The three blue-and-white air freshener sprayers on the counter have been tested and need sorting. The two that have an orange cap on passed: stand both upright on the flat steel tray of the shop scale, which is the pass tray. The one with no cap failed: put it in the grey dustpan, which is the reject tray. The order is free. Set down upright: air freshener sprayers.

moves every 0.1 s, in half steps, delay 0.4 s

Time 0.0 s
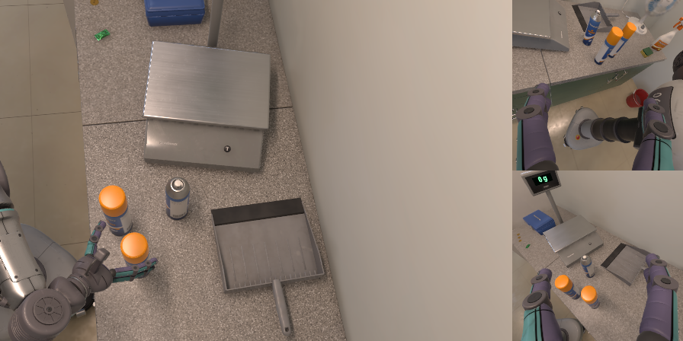C566 R481698298551551569581500441083t500450596i508549597m492549597e428682314 L389728398568561459472469409083t500550596i508451597m492451597e309725416

hold
R498510501
R495526503497500503500
R491546504495502505500
R488564507492502506500
R485576509490502506500e513510530
R485586511490502508500e519512530
R483592510490502508500e518514525
R483592510490502508500e519514521
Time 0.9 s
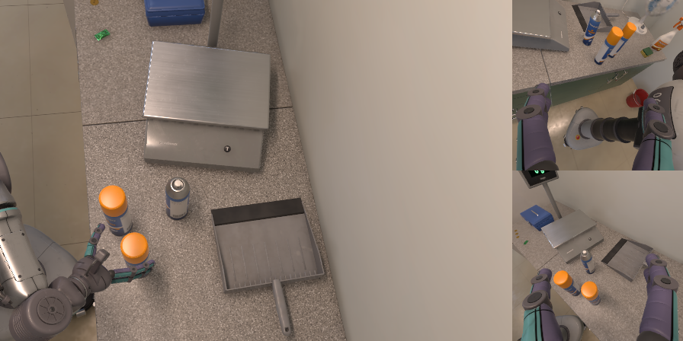C566 R479708299550555567580500440083t500450596i508549597m492549597e428682317 L389728398568561459472469409083t500550596i508451597m492451597e309725416

R483590510489504510500e524516518
R483590510489504510500e527518515
R483592510490502508500e530520512
R483592510490502508500e533524506
R484584508490502508500e534524504
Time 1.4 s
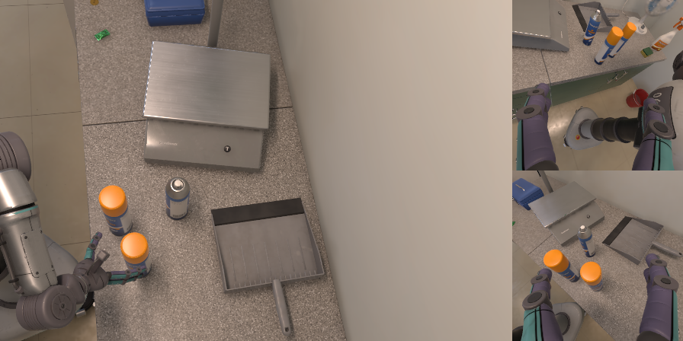C566 R474733302547565560578500438083t500450596i508549597m492549597e434686324 L389728398568561459472469409083t500550596i508451597m492451597e309725416

R485574509490502508500
R488558507492502506500
R493540504
R496522501498500501500
hold
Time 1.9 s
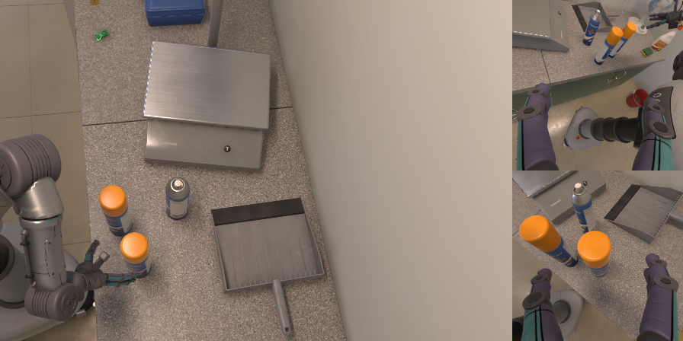C566 R470757304543574552577500436083t500450596i508549597m492549597e443692325 L389728398568561459472469409083t500550596i508451597m492451597e310725416

R500500500
hold
hold
R505510505505500497500t500504500i500496500m500496500
R513528514511500490500t500507500i500493500m500493500
R521546522518502486500t500510500i500490500m500490500
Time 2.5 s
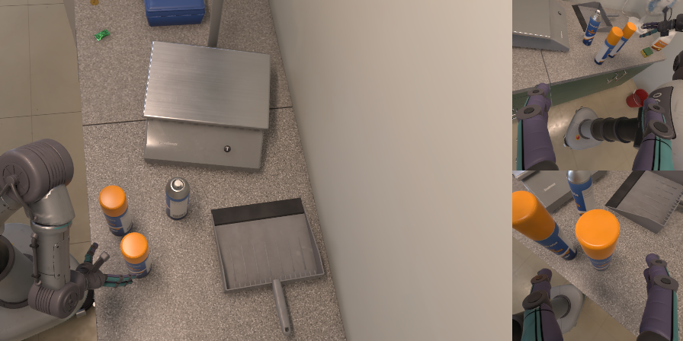C566 R469763305542575550577500436083t500450596i508549597m492549597e445694325 L389728398568561459472469409083t500550596i508451597m492451597e310725416

R528562530523502481500t500511500i500490500m500490500e549540442
R529564532524500479500t500505501i500499500m500499500
R524556527521500483500t500509501i500493501m500493501
R517542521518500486500t500497500i500499500m500499500
R513528516513500491500t500499499i500497499m500497499
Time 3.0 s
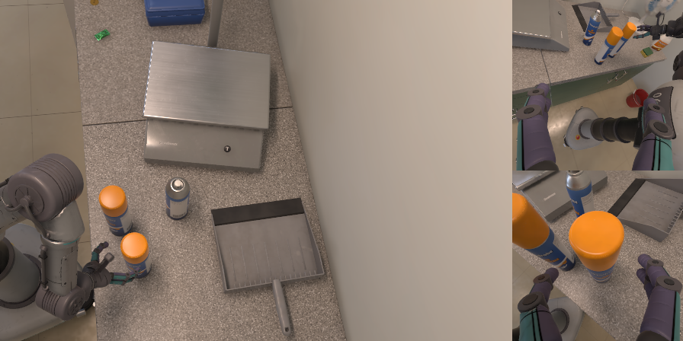C566 R473770309548566557576500435070t500458596i508541597m492541597e450696319 L389728398568561459472469409083t500550596i508451597m492451597e310725416

R506516508505500495500t500499499i500499499m500499499
Ri500499500m500499500
R500500500t500513499i500491500m500491500
Rt500501500i500499500m500499500
Rt500498500
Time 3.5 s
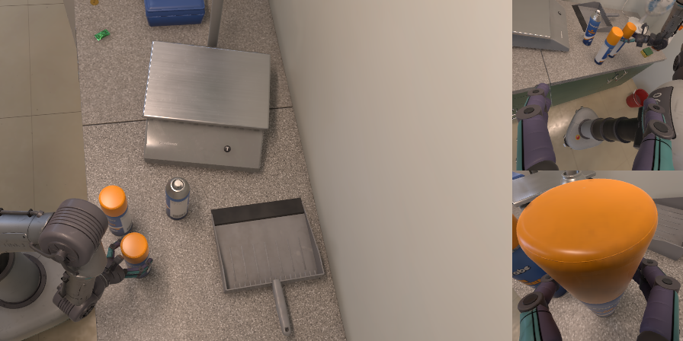C566 R478782315556549567576501435062t500462597i508535597m492535597e460709305 L389728398568561459472469409083t500550596i508451597m492451597e309725416

Rt500502500i500497500m500497500
Rt500513499i500489499m500489499
Rt500523496i500481498m500482498
Rt500523495i500481497m500481497
R500488500t500524495i500480497m500480497
R502470500500498498500m500479497
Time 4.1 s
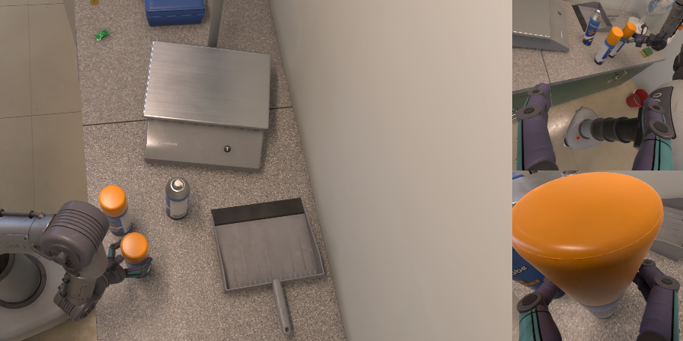C566 R478783315556549567576500435054t500466596i508532597m492532597e460710304 L389728398568561459472469409083t500550596i508451597m492451597e310725416

R520456509
R545450519500500500500
R566450531
R581454539
R588460545500500502500
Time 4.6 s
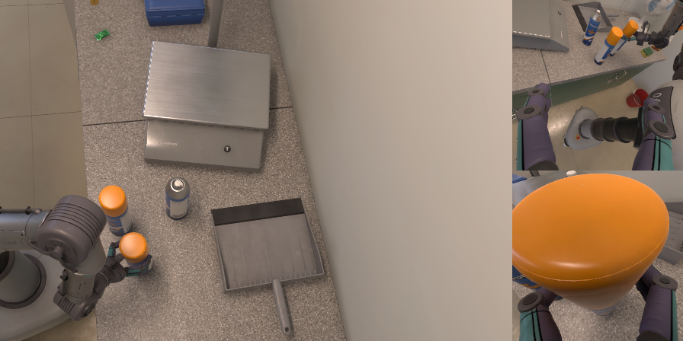C566 R479779315556549567577500436050t500469596i508530597m492531597e459707306 L389728398568561459472469409083t500550596i508451597m492451597e310725416

R586464550
R583466558e498504534
R577466564e501510537
R566468574
R555470584498502500500
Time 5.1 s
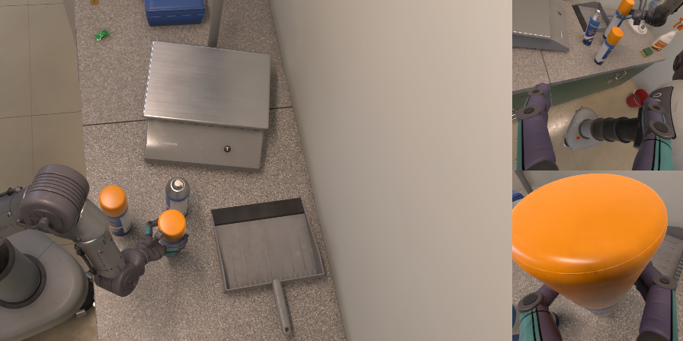C566 R502766327555550567577501436050t500469596i508529597m492531597e452699317 L389728398568561459472469409083t500550596i508451597m492451597e310725416

R539470592
R521472598
R508474601e483510551
R499476603500500502500e480512555
R493480603
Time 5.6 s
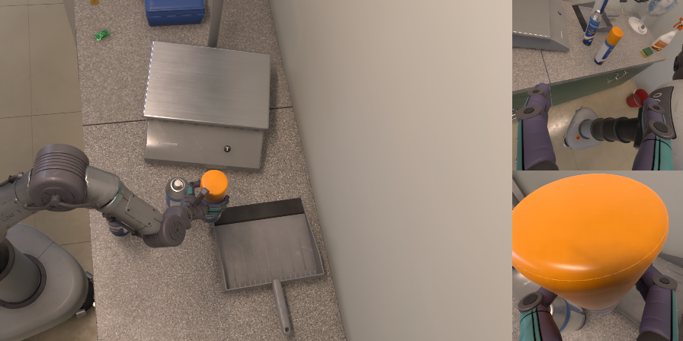C566 R519758349556550566576500436050t500469596i508529597m492531597e452702327 L389728398568561459472469409083t500550596i508451597m492451597e309725416

R488480604
R485482603
R483484603
R481488602498500500500
R479490602
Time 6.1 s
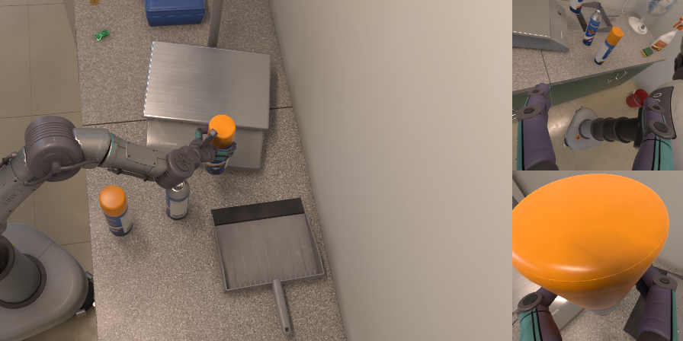C566 R520753375555551566576501436050t500469596i508529597m492531597e448704339 L389728398568561459472469409083t500550596i508451597m492451597e309725416

R480490596
R483492584
R486494566
R488496547
R494496525
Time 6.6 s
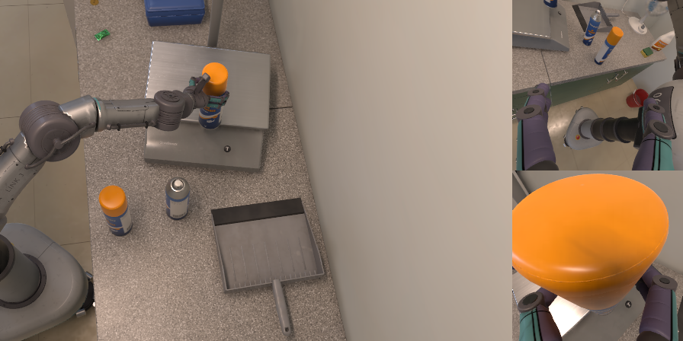C566 R514750406555552565577499436050t500469596i508529597m492531597e442715352 L389728398568561459472469409083t500550596i508451597m492451597e309725416

hold
R498496500
hold
hold
R500502500
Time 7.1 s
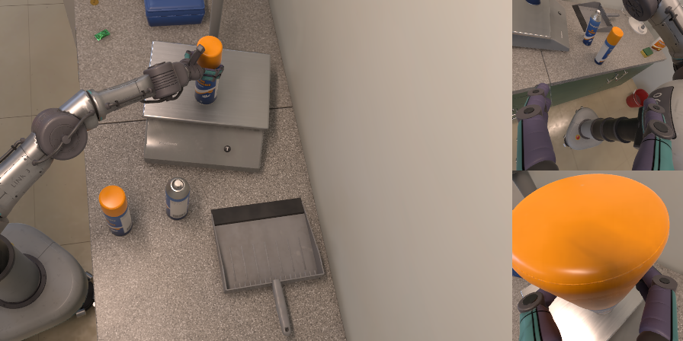C566 R512749417555552566577500436050t500469596i508529597m492531597e444725355 L389728398568561459472469409083t500550596i508451597m492451597e309725416

R500508498
R500512498
R498510500
R498506500
hold
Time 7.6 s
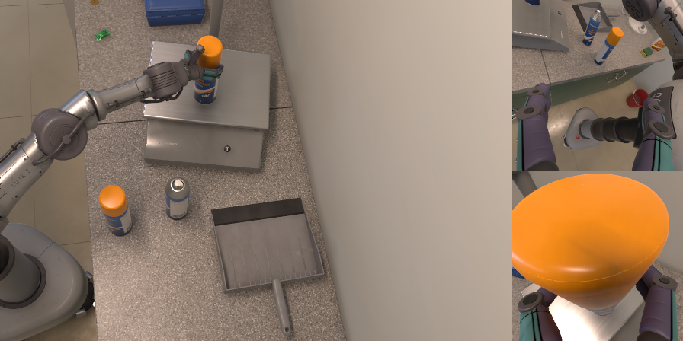C566 R512750417555552566577500436050t500469596i508529597m492531597e444725355 L389728398568561459472469409083t500550596i508451597m492451597e309725416

R500500498
hold
hold
hold
hold
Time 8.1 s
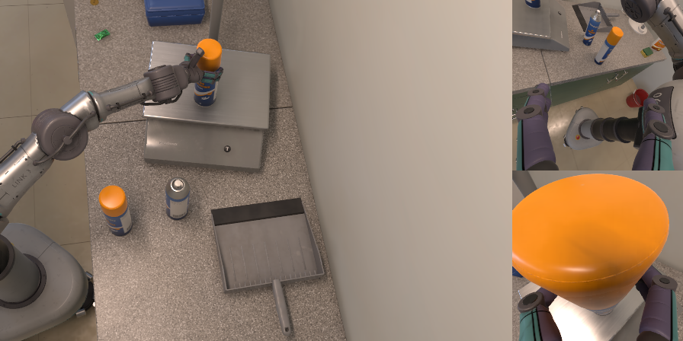C566 R512752417555552566577500436050t500469596i508529597m492531597e444726356 L389728398568561459472469409083t500550596i508451597m492451597e309725416

hold
R498496500
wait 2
R499498498
R499500498
R499504498
R498508500
R498510500
R500510500
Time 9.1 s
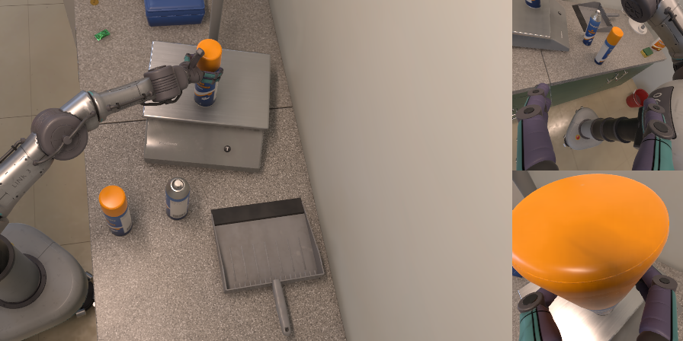C566 R512752417555552566577500436050t500469596i508529597m492531597e444726356 L389728398568561459472469409083t500550596i508451597m492451597e309725416

R500508498
R499508498
R498510500
R498510500
R500512498
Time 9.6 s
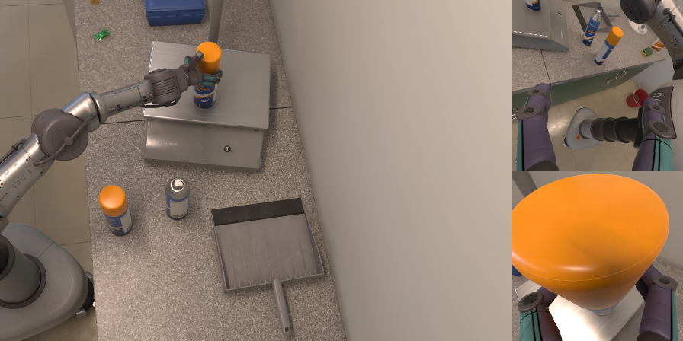C566 R512755417555552566577500436050t500469596i508529597m492531597e444727356 L389728398568561459472469409083t500550596i508451597m492451597e309725416

R500498500
hold
hold
R499498498
hold
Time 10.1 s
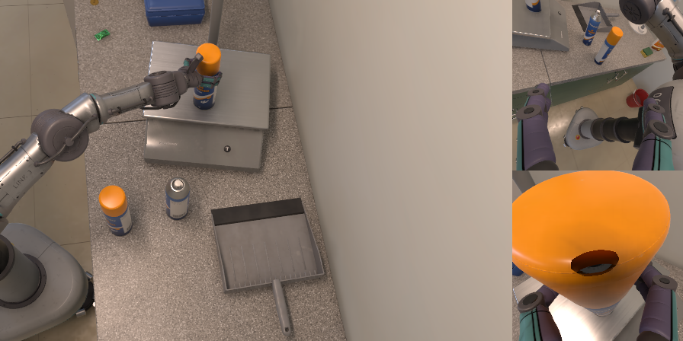C566 R511756417555551566577500436050t500469596i508529597m492531597e444727356 L389728398568561459472469409083t500550596i508451597m492451597e309725416

hold
R500500498t500517498i500486499m500486499
Rt500505500i500496500m500496500
Rt500499500i500501500m500501500
R500500500500498502500
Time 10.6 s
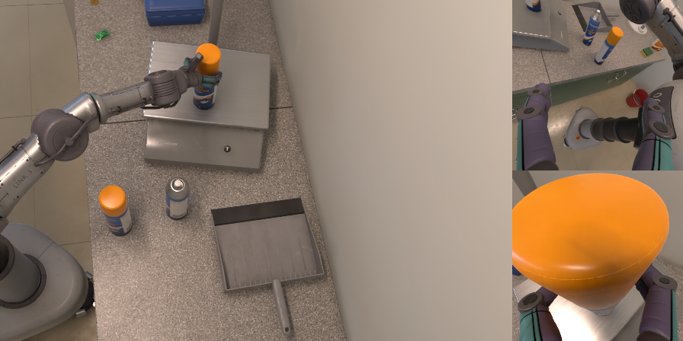C566 R511756417555551566577500436050t500469596i508529597m492531597e444727356 L389728398568561459472469409083t500550596i508451597m492451597e309725416

Ri500501500m500501500
R500500500500500500500t500499500
Rt500497500i500503500m500503500
Rt500493500i500506500m500506500
Rt500491500i500509500m500509500
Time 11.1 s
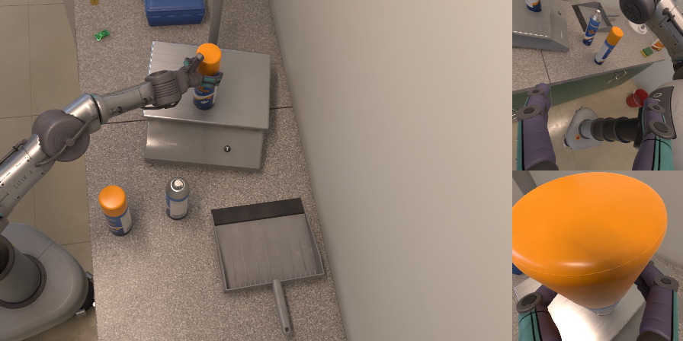C566 R512757417554552566577500436054t500466596i508531597m492533597e444728356 L389728398568561459472469409083t500550596i508451597m492451597e309725416

R499496498t500490500i500511500m500511500
R490492489500498498500t500490500i500512500m500512500
R481488477499494498500t500493500m500508500
R469484459494490500500
R458482446491484502500i500502500
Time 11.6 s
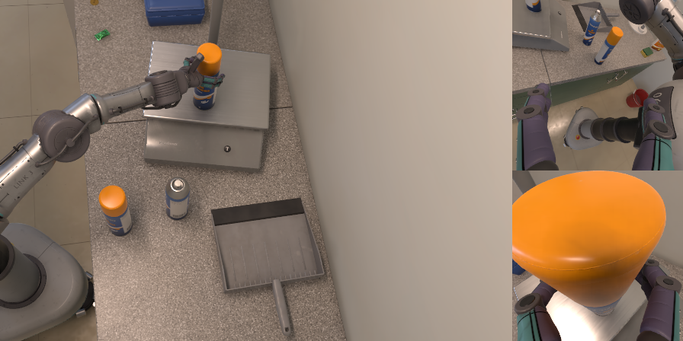C566 R512756417555552566577500436072t500457596i508540597m492541597e444727356 L389728398568561459472469409083t500550596i508451597m492451597e309725416

R449482430491478502500t500499500e476412463
R446486419489474501500
R449490413487472503500
R452496410487472503500
R455500408489472503500
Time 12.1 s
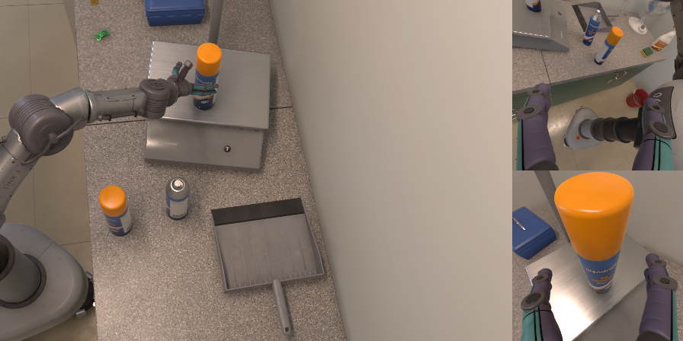C566 R504753407548555569583498444083t500450596i508549597m492549597e440711352 L389728398568561459472469409083t500550596i508451597m492451597e309725416

R457502409488472505500
R459506407486472505500e492472457
R461508408487470503500e493478461
R461508408487470503500
R463510408487472503500
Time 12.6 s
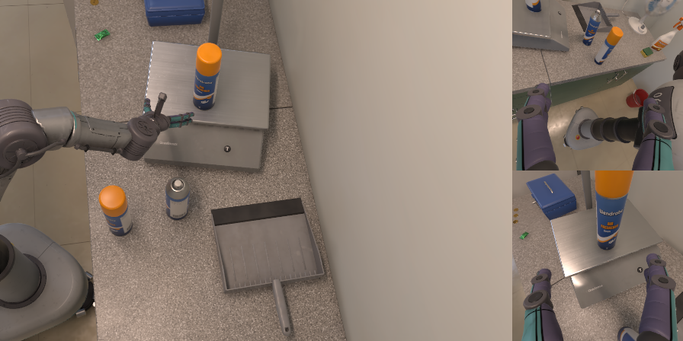C566 R489751381526564573595496470083t500450596i508550597m492549597e435691336 L389728398568561459472469409083t500550596i508451597m492451597e309725416

R465514409487472503500
R465518409487470503500e508494467
R465522409489470503500e510500484
R468524414489472503500e514506493
R474526423487474501500e516506487
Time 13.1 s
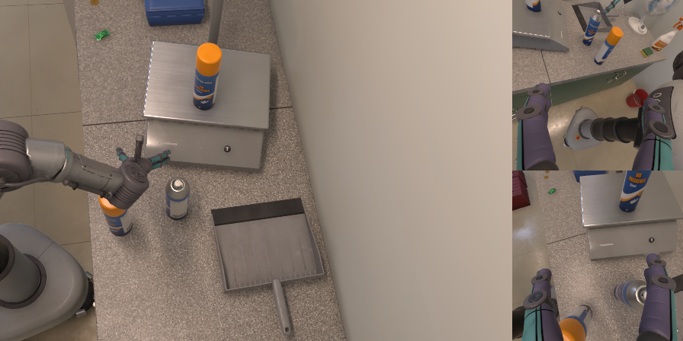C566 R478754355505573568600496498083t500450596i508550597m492549597e434686324 L389728398568561459472469409083t500550596i508451597m492451597e309725416

R477526435489478501500e517506482
R485520453494484500500e514506485
R491514471496490499500
R495508488498494500500
R499502498
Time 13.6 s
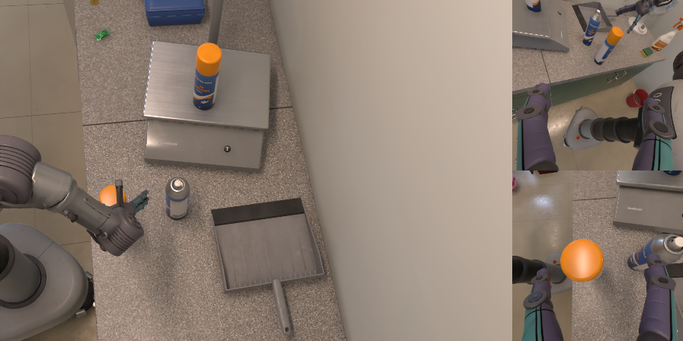C566 R470760334488579560598499521083t500450596i508550597m492549597e437687321 L389728398568561459472469409083t500550596i508451597m492451597e309725416

hold
hold
hold
hold
hold
R502500500
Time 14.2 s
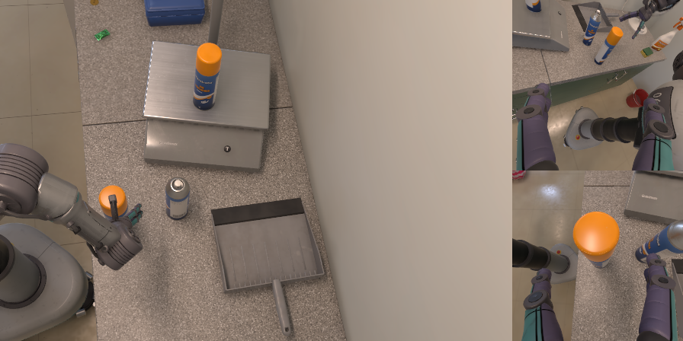C566 R468763329484580557596500528083t500450596i508550597m492549597e439688318 L389728398568561459472469409083t500550596i508451597m492451597e310725416

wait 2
R498502501t500501500i500499500
R496518509508500502500t500504500i500496500m500496500
R493536519517500506500t500507500i500493500m500493500
R491552527525500508500t500510500i500490500m500490500
R490564531529500509500t500511499i500490499m500490499
R488560530527502509500t500505501i500499500m500499500
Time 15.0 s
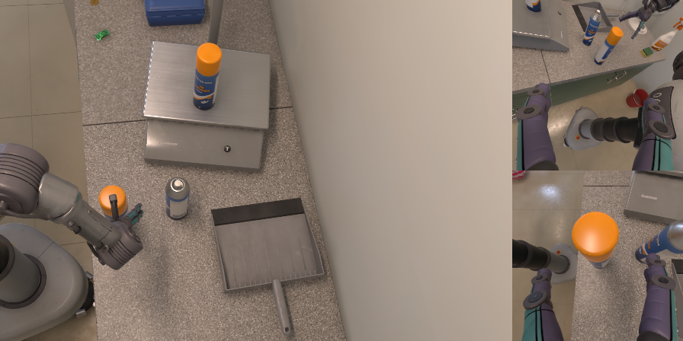C566 R468764330483580558596499528083t500450596i508549597m492549597e440688318 L389728398568561459472469409083t500550596i508451597m492451597e309725416

R491550527525502506500t500508501i500495501m500494501
R493536519517500504500t500497500i500499500m500499500e534544480
R497524512512500503500t500499499i500497499m500497499e520530493
R499512506t500500499i500498499m500498499e511518497
Rt500503500m500498500e503504497
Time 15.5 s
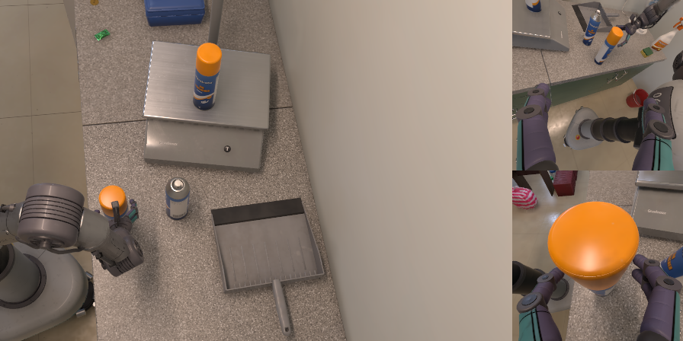C566 R465779338478561576596500528064t500463597i508539597m492539597e455701306 L389728398568561459472469409083t500550596i508451597m492451597e309725416

Rt500514500i500490500m500490500
Rt500501500i500499500m500499500
Rt500503500i500496500m500496500
Rt500512499i500491500m500490500
Rt500522496i500483498m500483498
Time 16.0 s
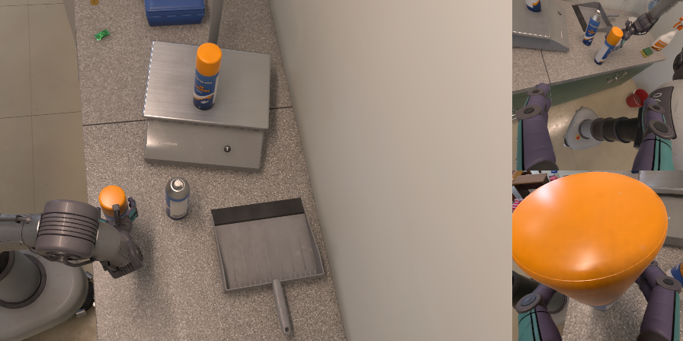C566 R465783340477556579596500528055t500466597i508533597m492533597e458706305 L389728398568561459472469409083t500550596i508451597m492451597e309725416

Rt500522496i500483498m500482498
R498498500t500524495i500481497m500480497
R498486500500506500500i500481497m500480497
R499470504501512502500
R502454517501518502500
R509442531498526500500e460450529
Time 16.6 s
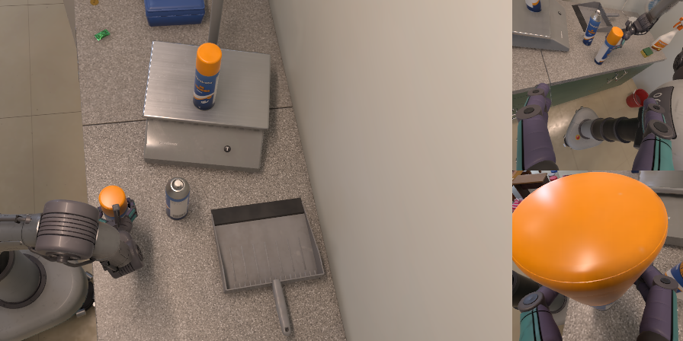C566 R465783340477556579596500528051t500469596i508530597m492531597e458705305 L389728398568561459472469409083t500550596i508451597m492451597e309725416

R516438551498532500500e453448548
R521438571500532500500e450454562
R525442580500532500500e448464567
R526450585498532501500e450474560
R526454587498530501500e454482550
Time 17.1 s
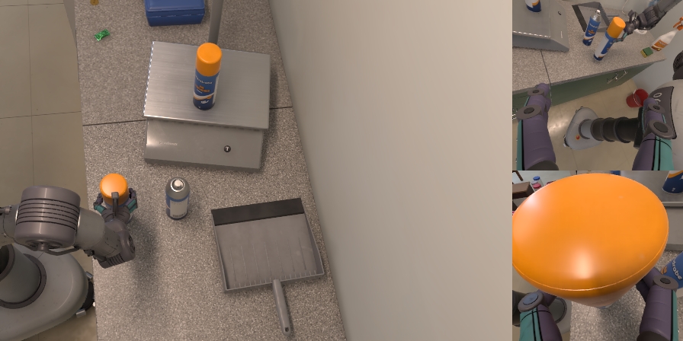C566 R467772345491557582599500511050t500469596i508530597m492531597e452697307 L389728397568561459472469409083t500550596i508451597m492451597e309725416

R528456587500528500500e459490550
R529462590500528500500e463498550
R529466592498528500500
R526470593498528500500
R526474595500528500500
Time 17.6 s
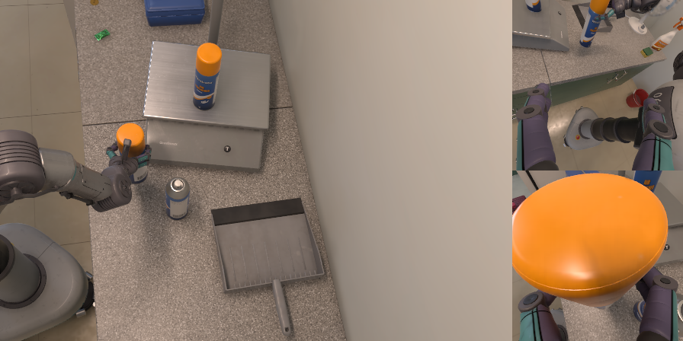C566 R475757371517558580598501478050t500469596i508530597m492531597e436688327 L389728398568561459472469409083t500550596i508451597m492451597e309725416

R528482596500528500500
R528488596498526500500
R526492587498522500500
R525492572500520498500
R518494554502516499500
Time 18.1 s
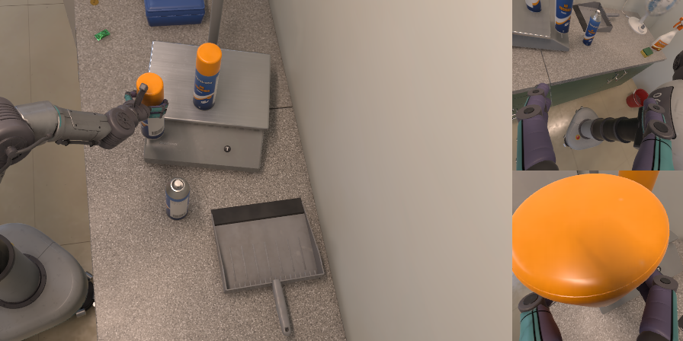C566 R483750397537559572588501453050t500469596i508530597m492531597e430692341 L389728398568561459472469409083t500550596i508451597m492451597e309725416

R507496537502510500500
R504496517
hold
R500496498500502500500
R499498498
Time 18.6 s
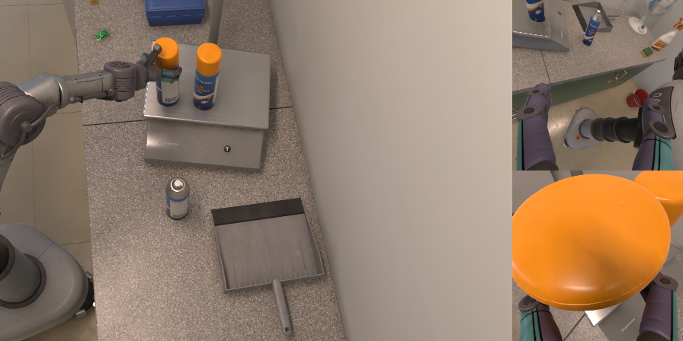C566 R489749415548559565580500440050t500469596i508530597m492531597e428703354 L389728398568561459472469409083t500550596i508451597m492451597e309725416

hold
R499500498
R499514498
R499526498
R500528498
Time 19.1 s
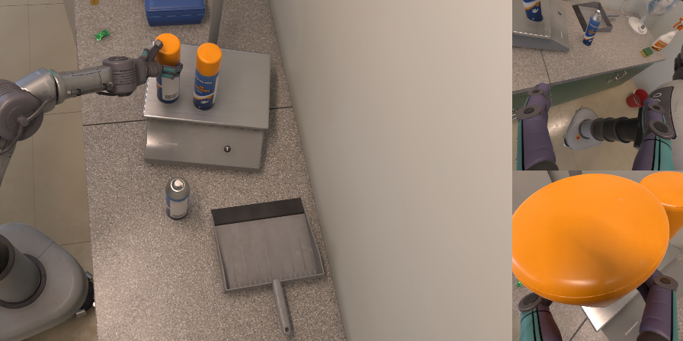C566 R489749416549559564579500439050t500469596i508530597m492531597e428704355 L389728398568561459472469409083t500550596i508451597m492451597e309725416

R500522498
R498514500
R498508500
hold
hold
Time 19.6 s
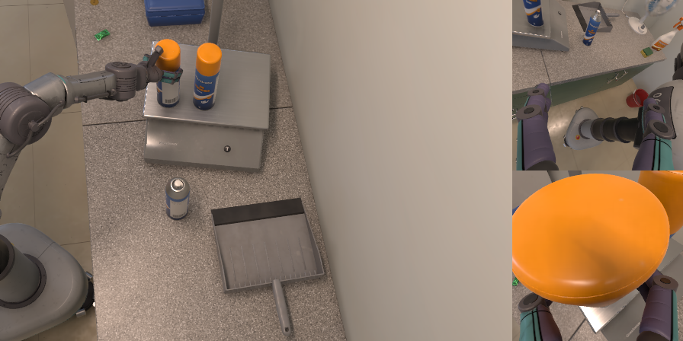C566 R489755415549559564579500439050t500469596i508530597m492531597e432705353 L389728398568561459472469409083t500550596i508451597m492451597e309725416

Rt500519497i500486498m500485498
R500502500t500506500i500495500m500495500
Rt500499500i500501500m500501500
R500500498
Rt500499500i500501500m500501500
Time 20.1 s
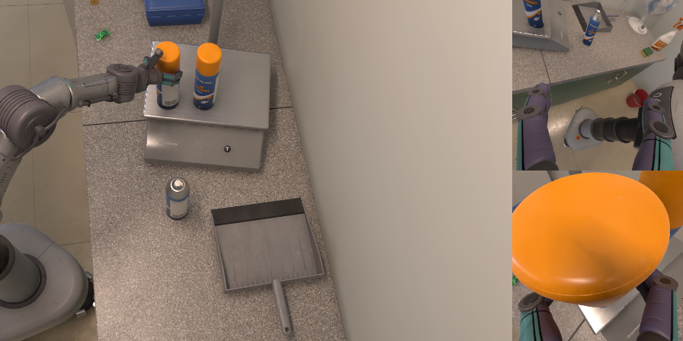C566 R489756416549559564579500439050t500469596i508530597m492531597e433705353 L389728398568561459472469409083t500550596i508451597m492451597e309725416

R500500500500498500500m500501500
Rt500498500i500503500m500503500
Rt500493500i500506500m500506500
Rt500490499i500509500m500509500
Rt500489500i500511500m500511500
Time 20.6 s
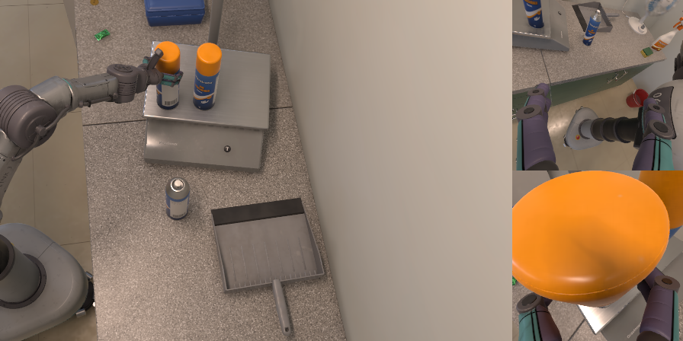C566 R489757416549559564580500440055t500466596i508532597m492533597e434705353 L389728398568561459472469409083t500550596i508451597m492451597e309725416

R499498498500502500500t500490500i500512500m500511500
R492494490500504502500t500493500
R484488480500506502500m500504500e501472478
R474482463497510503500e516456451
R464478446496514507500e514448435
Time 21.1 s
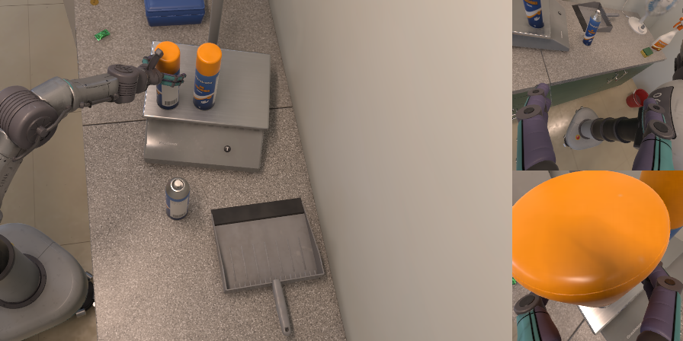C566 R489757415549559564580500440076t500455596i508542597m492543597e434705352 L389728398568561459472469409083t500550596i508451597m492451597e309725416

R462478429496518509500
R467486416493522511500
R479498410493526511500
R492510407491528512500
R504520410490530514500
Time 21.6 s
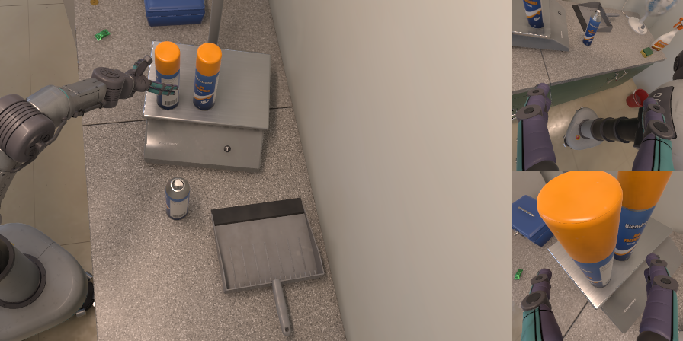C566 R483752406552563558573502432083t500450596i508549597m492549597e435697343 L389728398568561459472469409083t500550596i508451597m492451597e309725416

R511524414492530515500
R517528416493530513500
R521532417491530512500
R522536419490530514500e516504487
R524536421491528512500e519506490
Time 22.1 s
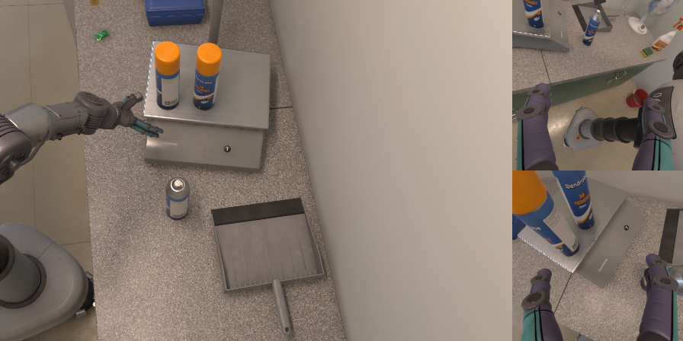C566 R480755379557574537551504414083t500450596i508549597m492549597e431686329 L389728398568561459472469409083t500550596i508451597m492451597e309725416

R524534430493526511500e524508487
R521530441493522511500e526512488
R516524459496516507500e521510491
R511514474497510503500e514508493
R505506487e507504498
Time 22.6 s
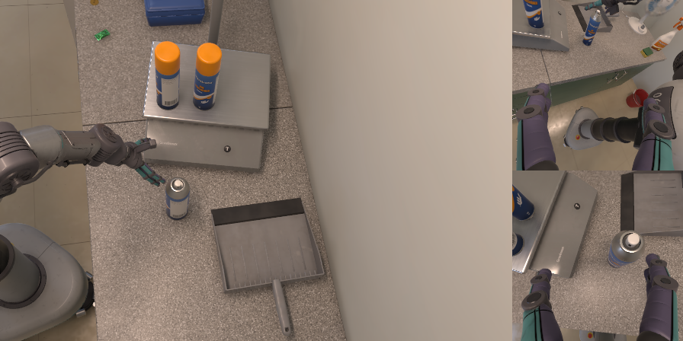C566 R485763358555582517528502404083t500450596i508549597m492549597e434687326 L389728398568561459472469409083t500550596i508451597m492451597e309725416

R500502498500502502500e502500500
Re500500502
hold
hold
R514520501500500498500t500502500i500498500m500498500
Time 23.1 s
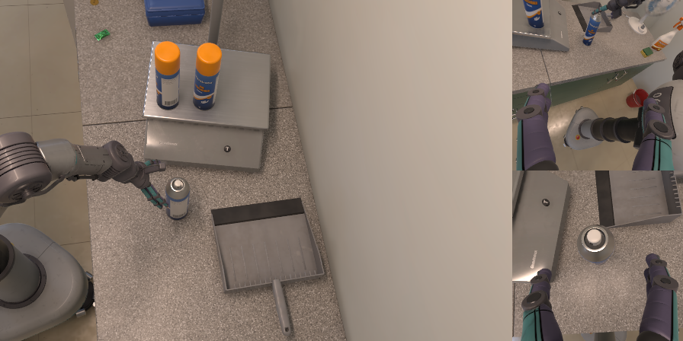C566 R489768350552585509517500401083t500450596i508549597m492549597e439689324 L389728398568561459472469409083t500550596i508451597m492451597e309725416

R528542505t500506500i500495500m500494500e524530537
R535552509500498498500t500509500i500492500m500491500e542540523
R535552507t500511500i500490500m500490500
R530542503500500498500i500494500m500495500
R520528503t500505501i500496501m500497501
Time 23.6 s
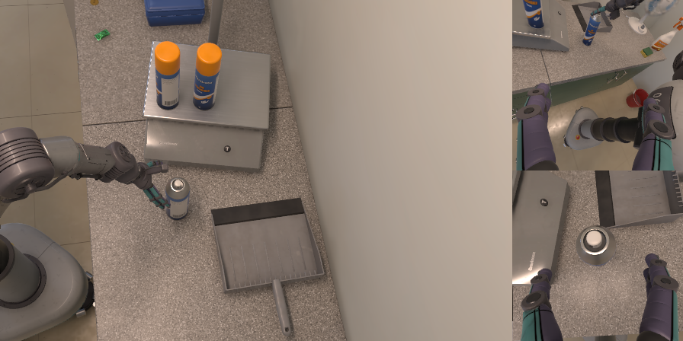C566 R491771350553585509517500401083t500451596i508548597m492548597e440690326 L389728397568561459472469409083t500550596i508451597m492451597e310725416

R510512502500500498500t500496500i500500499m500501500
R502502500t500498499i500497499m500497499
Rt500501499i500497499m500498499
Rt500504499i500497500m500497499
Rt500506500i500495500m500497500
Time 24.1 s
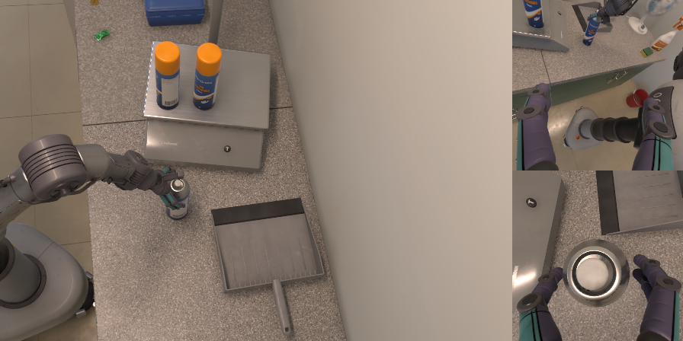C566 R498783352554584509517500402064t500462597i508538597m492538598e450701329 L389728398568561459472469409083t500550596i508451597m492451597e309725416

Rt500501500i500498500m500499500
Rt500502500i500496500m500496500
Rt500503500i500495500m500495500
Ri500495500
Rt500504500i500495500m500495500
Ri500496500m500496500
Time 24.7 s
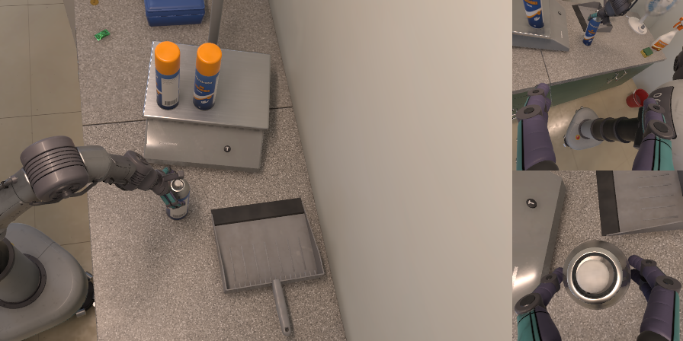C566 R498783352554584509517500402056t500465596i508532597m492533597e451701328 L389728398568561459472469409083t500550596i508451597m492451597e309725416

Rt500513499i500490499m500490499
Rt500522497i500483498m500483498
R500498500t500524496i500481497m500482497
R500482500500500502500t500525495i500480496m500480497
R502462499e472476512
R516440492e487472468
R533428482500502500500m500480497
R552432472
R569442464
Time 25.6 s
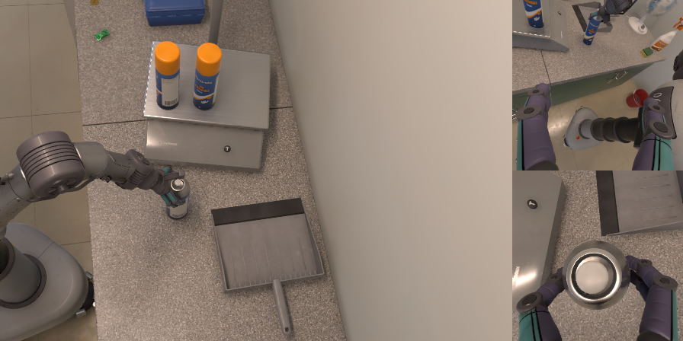C566 R499780352553584509517500402050t500468596i508529597m492530597e449700330 L389728398568561459472469409083t500550596i508451597m492451597e309725416

R579460458500500502500
R585476455
R590492452500500500500
R590502452500502500500
R581510456
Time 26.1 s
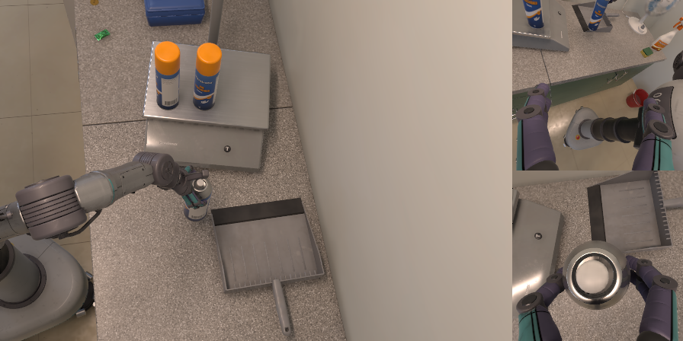C566 R514763344553585509516500401050t500468596i508529597m492530597e454700308 L389728398568561459472469409083t500550596i508451597m492451597e309725416

R569512462
R550510471
R532506481
R515500491
hold
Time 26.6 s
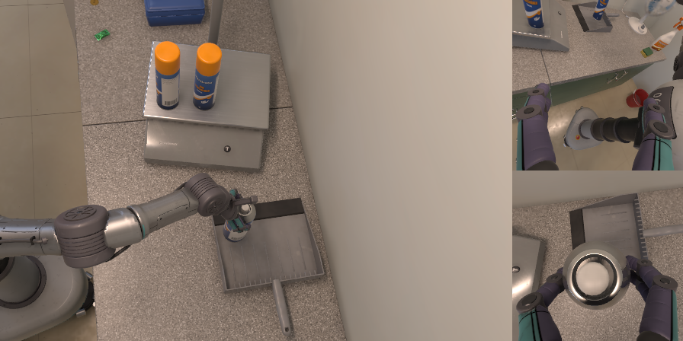C566 R535764333552585508515501401050t500468596i508529597m492530597e463715305 L389728398568561459472469409083t500550596i508451597m492451597e309725416

R500496500
hold
hold
R498518500
R498538500
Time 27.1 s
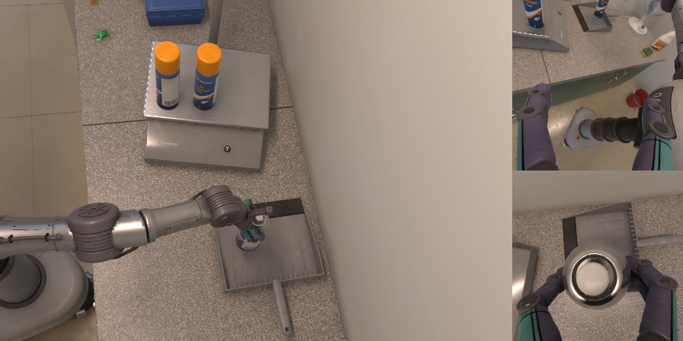C566 R541766329552585508515500401050t500468596i508529597m492530597e466724310 L389728398568561459472469409083t500550596i508451597m492451597e309725416

R500546500
R500544500
R498538500
R498528500
R500516500
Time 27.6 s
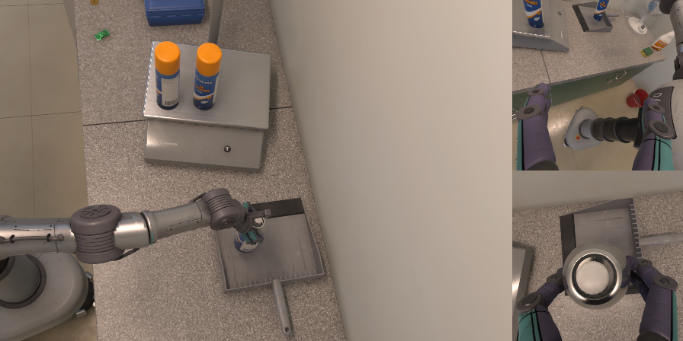C566 R541772329552585508515500401050t500468596i508529597m492530597e466726309 L389728398568561459472469409083t500550596i508451597m492451597e309725416

R500506500
R498502500
hold
hold
hold
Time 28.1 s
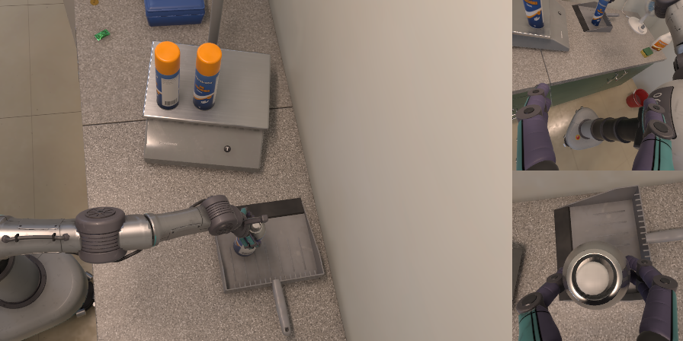C566 R541780329552585508515500401050t500468596i508529597m492530597e467731310 L389728398568561459472469409083t500550596i508451597m492451597e309725416

R500498500t500513499i500490499m500490499
Rt500499500i500500501m500500501
Ri500501500m500501500
hold
R500498500500498500500t500499500i500501500m500501500
R498498500i500501500m500501500
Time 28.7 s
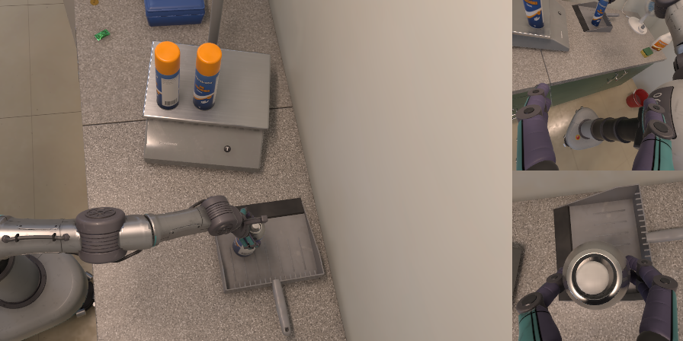C566 R541781329552585508515500401051t500468596i508529597m492530597e467731310 L389728398568561459472469409083t500550596i508451597m492451597e309725416

R490490498t500496500i500505500m500504500
R481480495500502500500t500493500i500508500m500507500
R467468494t500491500i500511500m500510500e487440470
R452458494t500490500i500511500m500512500e478426464
R442444492t500490500i500511500m500511500
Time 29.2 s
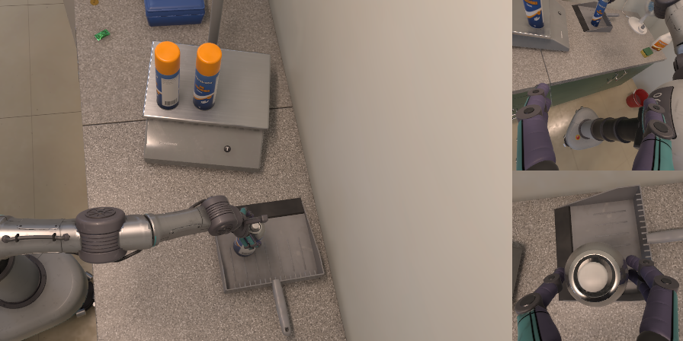C566 R541780329552585509516500401055t500465596i508531597m492532597e467731310 L389728398568561459472469409083t500550596i508451597m492451597e309725416

R439434489t500494500
R449432489t500497500
R468438494
R488452499
R502466500
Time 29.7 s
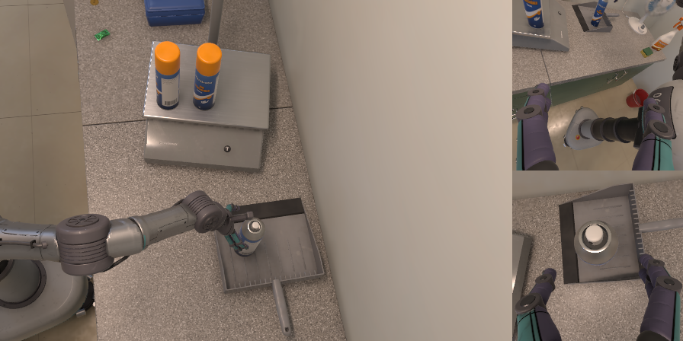C566 R529769327552585508515500401083t500451596i508547597m492548597e460710299 L389728398568561459472469409083t500550596i508451597m492451597e309725416

R504482501
hold
R500498500
hold
hold
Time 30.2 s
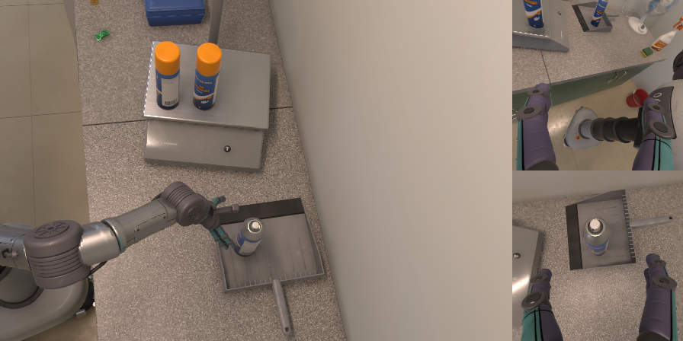C566 R524756326552585508515500401083t500450596i508549597m492549597e455705295 L389728398568561459472469409083t500550596i508451597m492451597e309725416

hold
hold
hold
hold
hold
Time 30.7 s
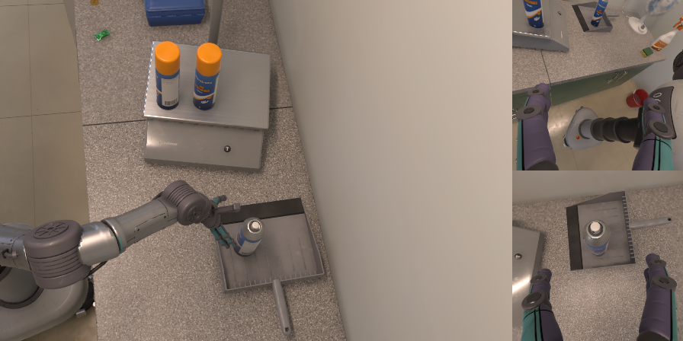C566 R524755326552585508515500401083t500450596i508549597m492549597e455705295 L389728398568561459472469409083t500550596i508451597m492451597e309725416

hold
hold
hold
hold
hold
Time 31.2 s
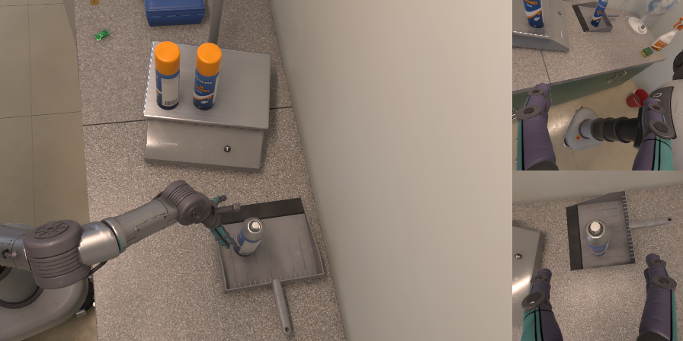C566 R524755326552585508515500401083t500450596i508549597m492549597e455705295 L389728398568561459472469409083t500550596i508451597m492451597e309725416

done
